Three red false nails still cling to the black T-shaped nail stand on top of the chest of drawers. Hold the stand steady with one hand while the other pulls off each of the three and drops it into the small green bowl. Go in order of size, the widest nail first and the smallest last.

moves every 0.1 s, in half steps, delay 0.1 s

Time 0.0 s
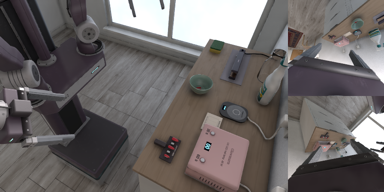C548 R445610332559567545465471589110e389560363 L502598455523567430597480512110e430554475

hold
R500504500 L500504500
R500514500e500516500 L500514500e500516500
R500528500e500532500 L498528501e500532500
R498542501e500542500 L498542501e500542500
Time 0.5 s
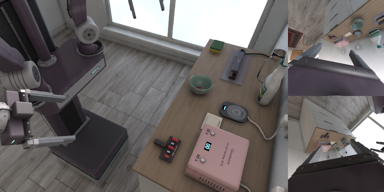C548 R445613332559567545465471589110e389561362 L502600455523567430597480512110e430555475

R499552503e500542500 L500552500e500542500
R501550502e500542500 L500550500e500542500
R500542500e500542500 L501542502e500542500
R500538500e500542500 L501538502e500542500
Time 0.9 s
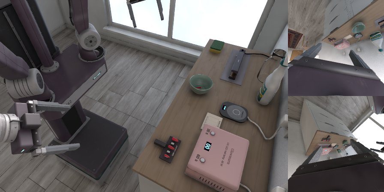C548 R445624332559567545465471589110e389570362 L502611455523567429597480512110e430564475

R498540501e500542500 L498542501e500542500
R498542501e500542500 L498542501e500542500
R500540500e500542500 L500540500e500542500
R500538500e500542500 L500540500e500542500
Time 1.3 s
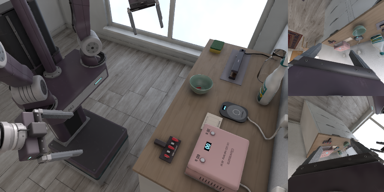C548 R445633332559567545465471589110e389579362 L502620455523567430597480512110e430573475

R501536502e500542500 L500538500e500542500
R498528501e499542503 L499528503e500542500
R498514501e498526501 L499514503e500528500
hold
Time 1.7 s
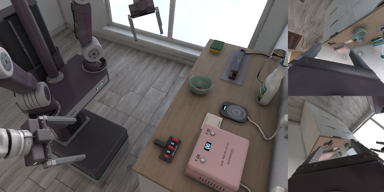C548 R445640332559567545465471589110e389588362 L502627455523567430597480512110e430582475

L500500500
hold
hold
R510506505492498498500 L504500491503506498500
R525514513479494497495 L508500479506514494493
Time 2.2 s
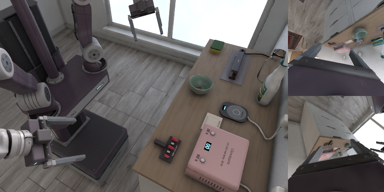C548 R445640332559567545465471589110e389589363 L502627455523567430597480512110e430583475

R542524521462486493500 L516500462511526488500
R555532527449480490493 L521502447518538484486
R560534528440474488500 L526502436521542480500
R560534528439470489495 L529504430518544477492
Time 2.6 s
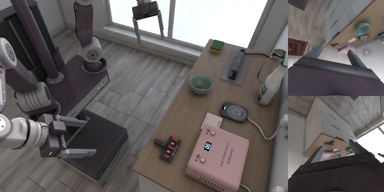C548 R453645336559574533455496589099e390586372 L505627447515572432596473492096e434583476

R559534527439468489500 L529504425519544474500
R558532525440466491495 L529506423518544472493
R554530523441466492500 L528508421518542472500
R554530523441464492494 L530512420517542471493
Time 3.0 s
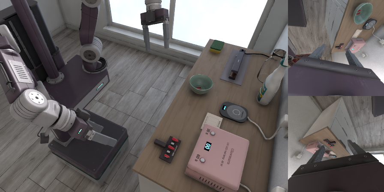C548 R467653342559580512437537569089e388584383 L512629431508580440581460457081e444585473

R552530522441464492500 L531514417516542469500
R550530520441464492495 L531516414518540468493
R550528520440462495500 L530520415516540466500
R549526519441462497494 L528524416516540466493
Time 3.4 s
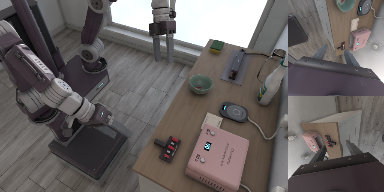C548 R478659347563578493427562528078e388583387 L518632414509586450554454430067e453589466

R548526517441464497500 L529528418516540466500
R546528516440466498495 L527532419518538465492
R546526516439466501500 L525538423521538466500
R546522516439466501495 L524542426521538466493
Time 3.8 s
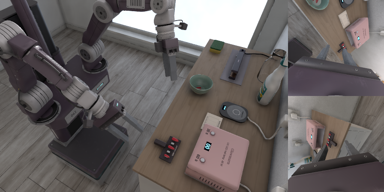C548 R489666350568570477427564479067e393584387 L524638396516589458519456412052e460594455

R545522515437468502500 L522548430522538467500
R542522514437470502494 L516554436523538469493
R538520512437472502500 L513558442526538470500
R537520510437474502495 L510560449526538470493
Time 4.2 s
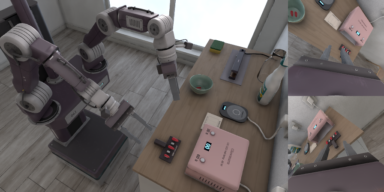C548 R499671353574557465436543436056e404587386 L529649381527591468484471406038e463601443

R533518508443478503500 L508558460525534475500
R528514506450482503495 L504552469521530480492
R518510505464488499500 L502536480515522486500
R509504504478492499500 L499522491511512491500
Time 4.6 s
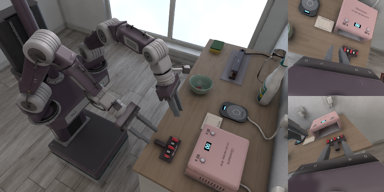C548 R506675354579542456448509415046e418593388 L531662371536590476457494410023e463607434

R504500502490496499500 L499510498
L498502501502502499500
hold
hold
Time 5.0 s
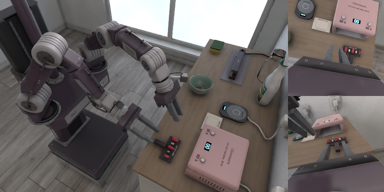C548 R508676355581537455452500413046e421595388 L531665370538590479451500413023e463609432

L498498501
hold
hold
R497498499 L497496502
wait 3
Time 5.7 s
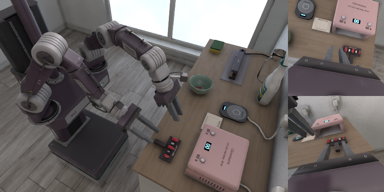C548 R507676354581537455451500413046e421595388 L531665370538590479451500413023e463608432

R504502500500500500494
R511508495
R517518489
R521524489
R520522490
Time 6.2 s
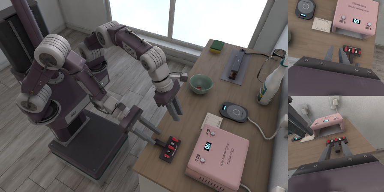C548 R510678353581537455451500413040e424597387 L531665370538590479451500413023e463608432

R515520490
R510514494
R505508497
hold
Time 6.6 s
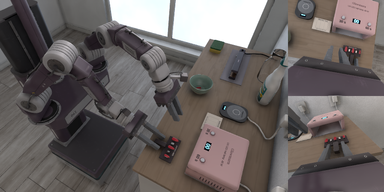C548 R514683351581537455451500413040e429601385 L531665370538590479451500413023e463608432

hold
R498498501500498500460
hold
hold
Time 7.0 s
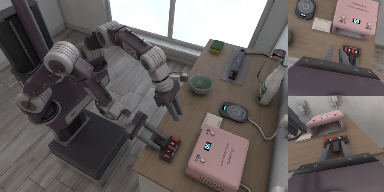C548 R514684351581537455452500412035e429602385 L531665370538590479451500413023e463608432

hold
hold
hold
R500494512 L498508501
R502488525 L498520501
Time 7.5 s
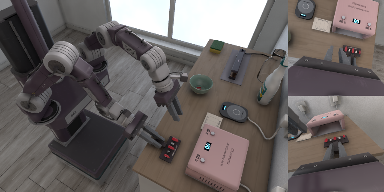C548 R514684351581538456452500412019e429602385 L531665370538590479451500413023e463608432

R503488543 L498532501
R506492558 L498540501
R506498558 L499540503
R503504550 L499534503
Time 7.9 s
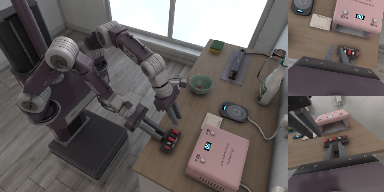C548 R515682361581538456452500412019e429601390 L531673370538590479451500413023e463608432

R502506534 L498524501
R500506519 L497514499
R500504507
hold
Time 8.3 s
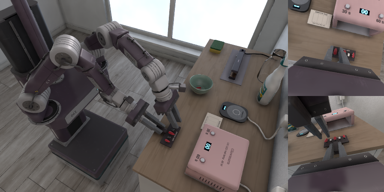C548 R516684367581538456452500412019e430602395 L531678370538590479451500413023e463609432

L498498501
R498498501
hold
L498506501
L497514502
L497516502
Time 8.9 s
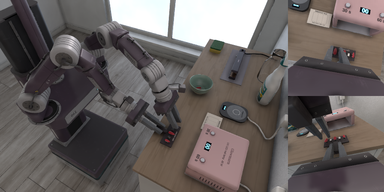C548 R516684367581538456452500412019e430602395 L531679370538590479451500413023e463609432

L497512502
L498508501
L498506501
hold
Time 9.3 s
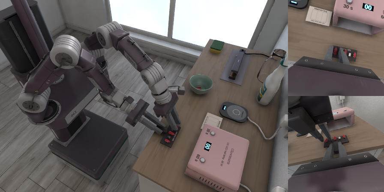C548 R516684367581538456452500412019e430602395 L531682370538590479451500413023e463609432

hold
L498502501500500500486
hold
hold
hold
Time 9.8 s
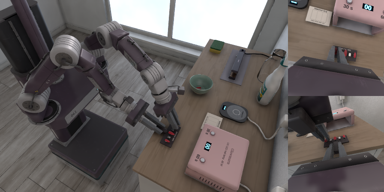C548 R516684367581538455452500412019e430602395 L531681370538590478451500413012e463609432

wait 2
L499494503
L500482504500498500500
L505464516
L512450530500498500500
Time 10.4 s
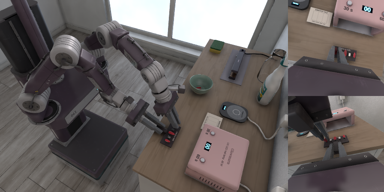C548 R516684367581538456452500412019e430602395 L531679371539590479452500412012e463608432

L525446551
L537448567501500502500
L544458578501506502500
L549466585502508499500
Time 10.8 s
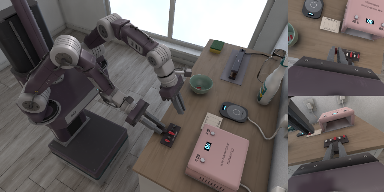C548 R516684367581538456452500412019e430602395 L537668382538590479452499412012e464604439

L553472587502506499500
L554476589501500502500
L554484589501490502500
L554494589502482499500
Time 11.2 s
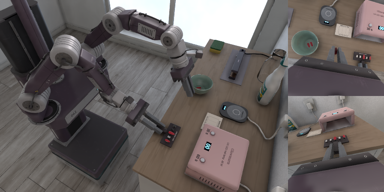C548 R516684367581538456452500412019e430602395 L549663401536590478449499414012e468602448

L554508589502478499500
L551520586502478499500
L544536574502482499500
L534546559502486499500
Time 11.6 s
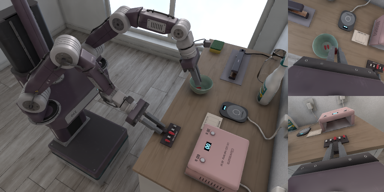C548 R516684367581538456452500412019e430602395 L561666420539591484463499407012e474604454

L519542538500490500500
L508528521
L503514508
hold
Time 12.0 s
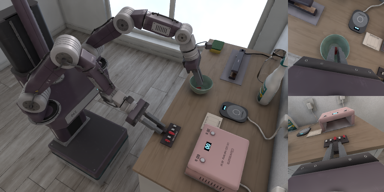C548 R516684367581538456452500412019e430602395 L565674428540591486468499405012e477607457

hold
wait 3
L496496498
hold
hold
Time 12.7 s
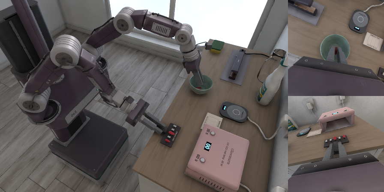C548 R516684367581538456452500412019e430602395 L565674427540591486468499405012e477607457

hold
L497498499500500500510
hold
hold
hold
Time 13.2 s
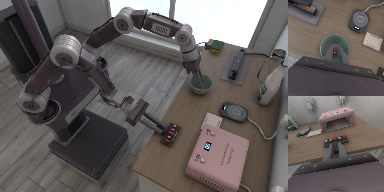C548 R516684367581538456452500412019e430602395 L565674427540591486468499405022e477607457

L496490498
L495478492
L486462478502504499500
L473448460500510500500
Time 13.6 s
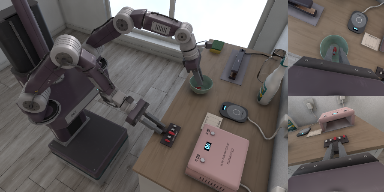C548 R516684367581538456452500412019e430602395 L564671426540591486468500405022e477606456

L463444441499514498500
L454454427499516498500
L449470419500518500500
L447484415500520500500
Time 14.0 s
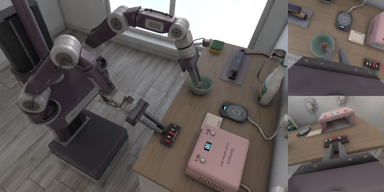C548 R516684367581538456452500412019e430602395 L556661413539590482458500409022e473604453

L446496414500520500500
L446504414500518500500
L446508414498512501500
L447512415497502499500
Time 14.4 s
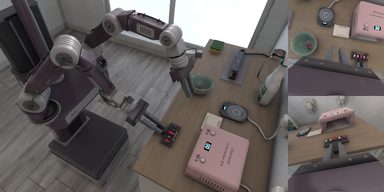C548 R516684367581538456452500412019e430602395 L545661394536590477446501416022e468603446

L448516417497494499500
L448518417500490500500
L449524419500490500500
L452532419499492498500
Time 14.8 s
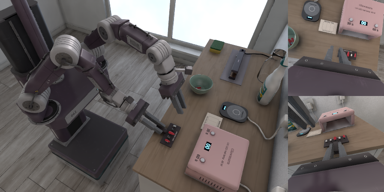C548 R516684367581538456452500412019e430602395 L534665376538590479450500413022e464605437

L459538431
L470542448
L482540467498502501500
L492530484
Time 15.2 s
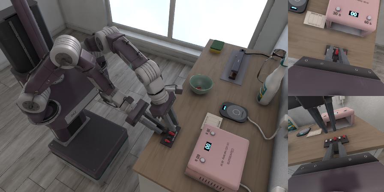C548 R516684367581538456452500412019e430602395 L526674362539590480453501412022e462612428

L497518495
hold
hold
hold
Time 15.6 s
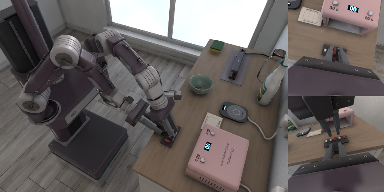C548 R516684367581538456452500412019e430602395 L526677361538590479452500412022e462614426

hold
hold
L500498504
hold
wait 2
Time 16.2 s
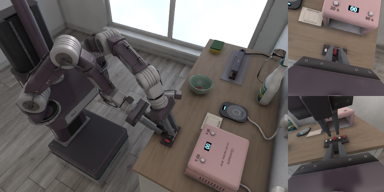C548 R516684367581538456452500412019e430602395 L526677361538590479452500412022e462613427

L497508502
L495516503
L495516503
L497512502
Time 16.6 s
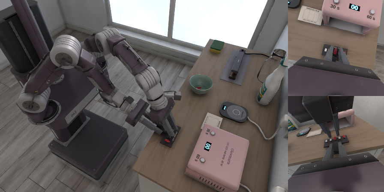C548 R516684367581538456452500412019e430602395 L526679362538590479452500412022e462613427

L498508501
L498504501
L498502501
hold
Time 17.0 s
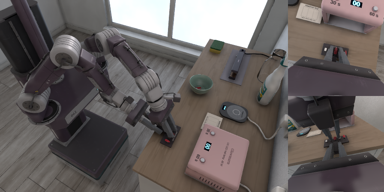C548 R516684367581538456452500412019e430602395 L526681362538590479452500412022e461613427

L498500501500502500500
L498500501500502500486
hold
hold
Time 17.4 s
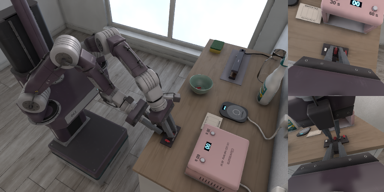C548 R516684367581538456452500412019e430602395 L526681362538590478451500413012e461613427

hold
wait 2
L499492503
L500482504
L505464516500498500500
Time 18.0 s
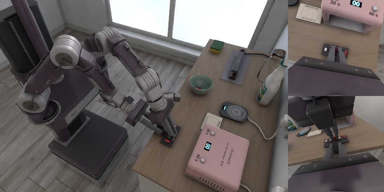C548 R516684367581538456452500412019e430602395 L526681362538590479451500413011e461613427

L512452530500496500500
L526450550
L538452568500502500500
L545460580500508500500
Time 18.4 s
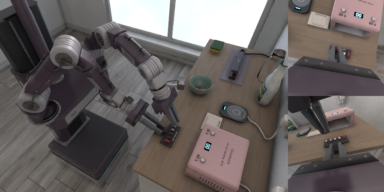C548 R516684367581538456452500412019e430602395 L530671370538590479453500412011e462609431

L548466583500512500500
L550472584501510502500
L551478586503508501500
L551482586502500499500
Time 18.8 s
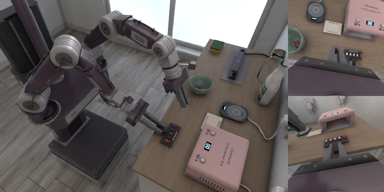C548 R516684367581538456452500412019e430602395 L541665388536590476446499416011e465603442

L551486589502490499500
L551492589500482500500
L553500587501480502500
L553510587503478501500
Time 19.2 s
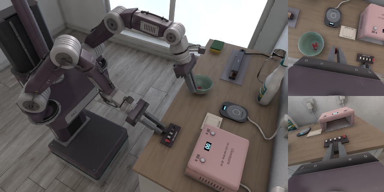C548 R516684367581538456452500412019e430602395 L552663407537590479453499412011e470602450

L550522584502480499500
L543536572502482499500
L532546558502486499500
L521540537502490499500
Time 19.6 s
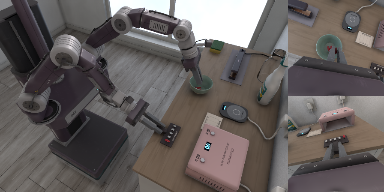C548 R516684367581538456452500412019e430602395 L563669423539591485465500406011e476606455

L510528520
L503512508
hold
hold
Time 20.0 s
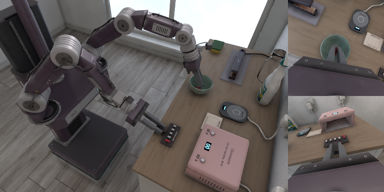C548 R516684367581538456452500412019e430602395 L565675428540591487468500405011e478607457

hold
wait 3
L496498498
hold
hold
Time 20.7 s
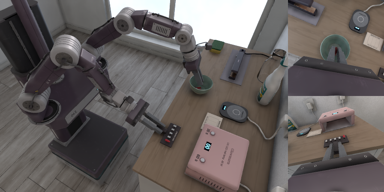C548 R516684367581538456452500412019e430602395 L565674427540591487468500405011e477607457

hold
L499496498500500500508
hold
L497498499
hold
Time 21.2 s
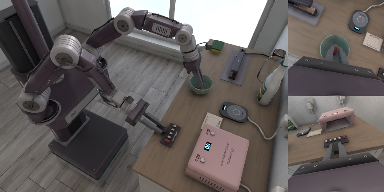C548 R516684367581538456452500412019e430602395 L565674427540591487468500405019e478607456

L495490496
L492476491
L482460476499506498500
L470444453499512498500
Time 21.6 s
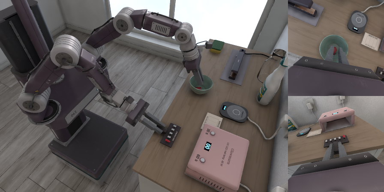C548 R516684367581538456452500412019e430602395 L564671426540591486468500405019e477607456

L456444431500516500500
L448458417500518500500
L443474409500520500500
L440486405500522500500
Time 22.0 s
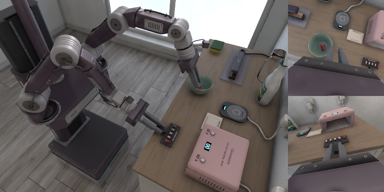C548 R516684367581538456452500412019e430602395 L555661410539590481456500410019e472604452

L440496405498522501500
L440504405498520501500
L440508405
L442512407499502498500
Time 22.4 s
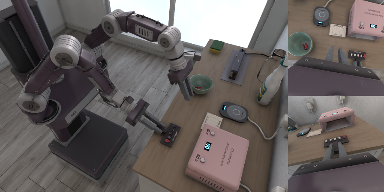C548 R516684367581538456452500412019e430602395 L543661390535590476444500417019e468603445

L442514407499492498500
L442518407497486499500
L444524407497486499500
L446530411498490501500
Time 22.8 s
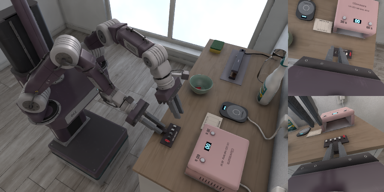C548 R516684367581538456452500412019e430602395 L530665369538590478449500414019e463607434

L454536423500494500500
L466544439499500498500
L477542460
L490530480
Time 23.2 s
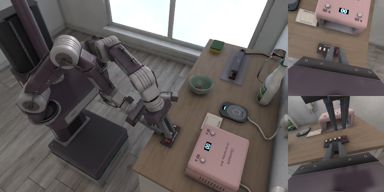C548 R516684367581538456452500412019e430602395 L522674354539590480452501412019e461618422

L496518493498502501500
hold
hold
hold
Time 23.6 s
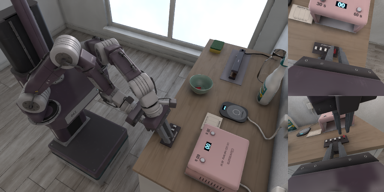C548 R516684367581538456452500412019e430602395 L521677352538590479452500412019e460620420

hold
hold
L501498502
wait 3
L497508502
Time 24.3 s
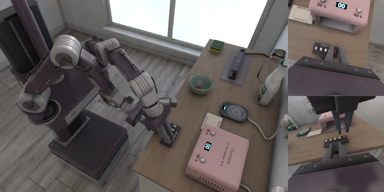C548 R516684367581538456452500412019e430602395 L521677352538590479452500412019e461620420

L495514503
L495514503
L497512502
L498510501
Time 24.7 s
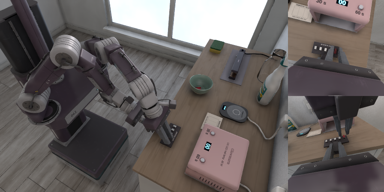C548 R516684367581538456452500412019e430602395 L521680353538590479452500412019e460619421

hold
L499502503
L499500503500500500488
hold
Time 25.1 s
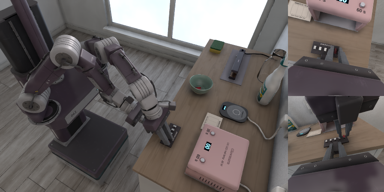C548 R516684367581538456452500412019e430602395 L521681353538590479452500413018e460619421

hold
R500498500500502500500
hold
L498500501
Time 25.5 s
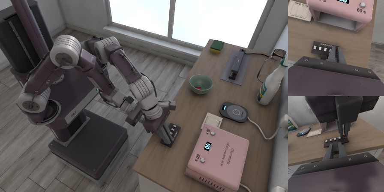C548 R516684367581538455452500412019e430602395 L521681353538590479452500412008e460619421

hold
hold
L499492503
L499480506
L504464518500498500500
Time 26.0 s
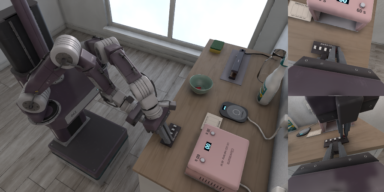C548 R516683367581537455452500412019e430602395 L521681353538590479452500412008e460619421

R498498501 L513454532
L526452552
L538454568500502500500
L544460578500506500500
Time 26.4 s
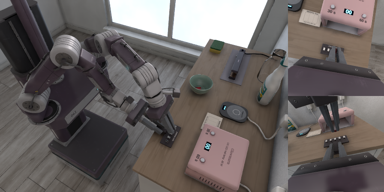C548 R516684367581538455452500413019e430602395 L525672361538590479452500412008e461614426

L548466583500512500500
L549472585503514501500
L549476585503512501500
L549480585
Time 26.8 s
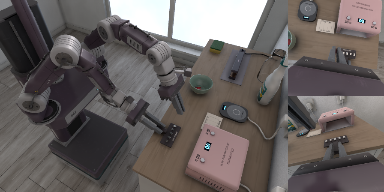C548 R516684367581538455452500413019e430602395 L536665379536590476445500417008e464605437

L550482587
L550486587500492500500
L553492587500484500500
L553496587502480499500
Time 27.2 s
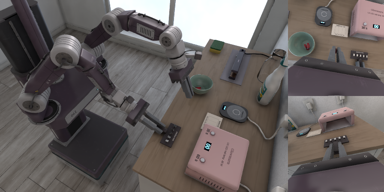C548 R516684367581538455452500413019e430602395 L547662398536590476446499416008e468603447

L550502587503478501500
L549514585503478501500
L549526582502480499500
L540538572500484500500
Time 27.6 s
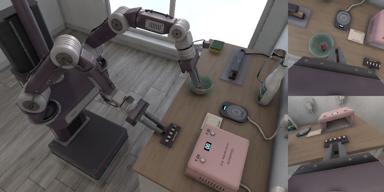C548 R516684367581538455452500413019e430602395 L559664416539591483460500408008e473604452

L531548556500486500500
L520540535502490499500
L509528518
L503512508
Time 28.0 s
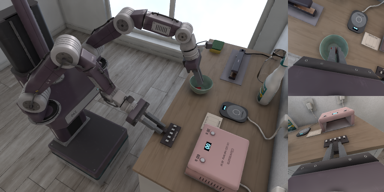C548 R516684367581538455452500413019e430602395 L565673427539591486468500405008e477607456

hold
hold
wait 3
L496496498
hold
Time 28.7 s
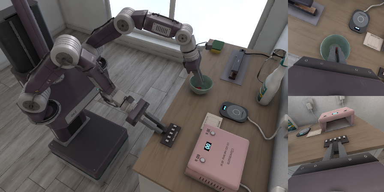C548 R516684367581538455452500413019e430602395 L565674427540591486468500405008e478607457

L496498498
hold
hold
L497498499499500498516
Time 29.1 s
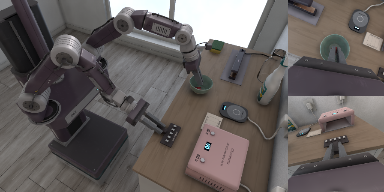C548 R516684367581538455452500413019e430602395 L565674427540591487468500405008e477607456

hold
hold
hold
L498496501
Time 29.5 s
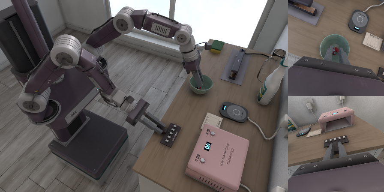C548 R516684367581538455452500413019e430602395 L565674427540590486468500405024e477606457

L498484504500498500500
R496498498 L496470512500494500500
R496494490 L496450531500492500500
R496488479 L498434549500490500521
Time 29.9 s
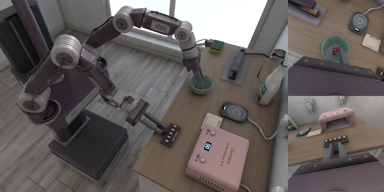C548 R516684367581538455452500413019e430602395 L565670429541590487471500404024e476606457

R493488459 L498432565500488500500
R490494443 L501442577501488502500
R492500442 L506454577501490502500
R493504450 L506468567502492499500
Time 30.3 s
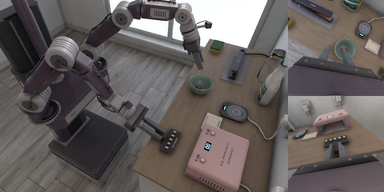C548 R515682357581538455452500412019e429601390 L565657444541591490478499402045e475603463

R496506467 L505480549
R496506482 L501486532500498500500
L500492514500498500500
R496500498
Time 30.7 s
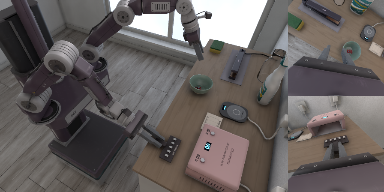C548 R514684351581538455452500413019e429601385 L567653453542590491481499402045e476603467

L497498499
hold
R500498500500500500527
hold
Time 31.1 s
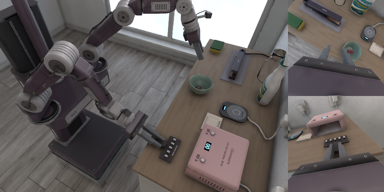C548 R514684351581538455452500413019e429602385 L567653453542590492482500402045e476603467

hold
R497498499
R496498500
R490494504
R482490509
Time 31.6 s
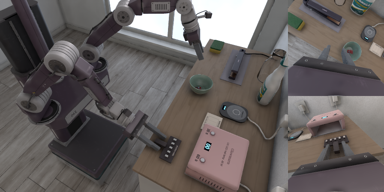C548 R514684351581538455452500413046e429602385 L567653453542590492482500402045e476603467

R467482516
R454476521
R449474527501500502500
R447472528
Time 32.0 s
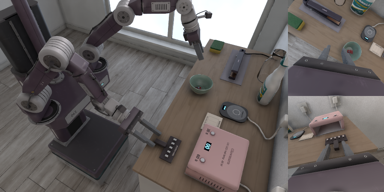C548 R508680354581538455452500413046e425597387 L567653453542591492482500402045e476603467

R452474525 L497498499
R459478521
R469486515501500502500
R481490507
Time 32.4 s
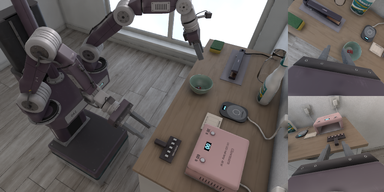C548 R498675360581538455452500412046e415591391 L567653453542591492482500402045e476603467

R490494504
hold
hold
hold
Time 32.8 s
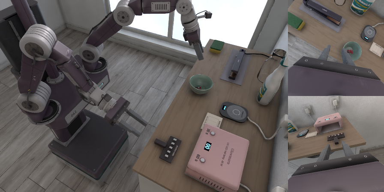C548 R495674361581539456452500412046e413590391 L567653453542591492482500402045e476603467

hold
hold
hold
hold
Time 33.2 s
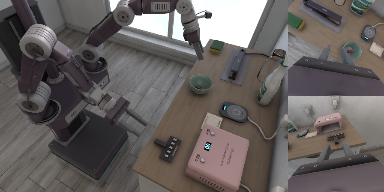C548 R496674361581539456452500412046e413590391 L567653453542590492482500402045e476603467

hold
hold
hold
hold
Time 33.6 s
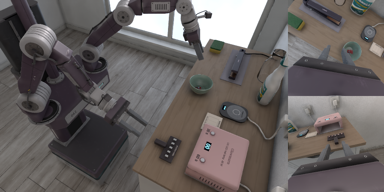C548 R496674361581539456452500412046e413590391 L567653453542590492482500402045e476603467

done
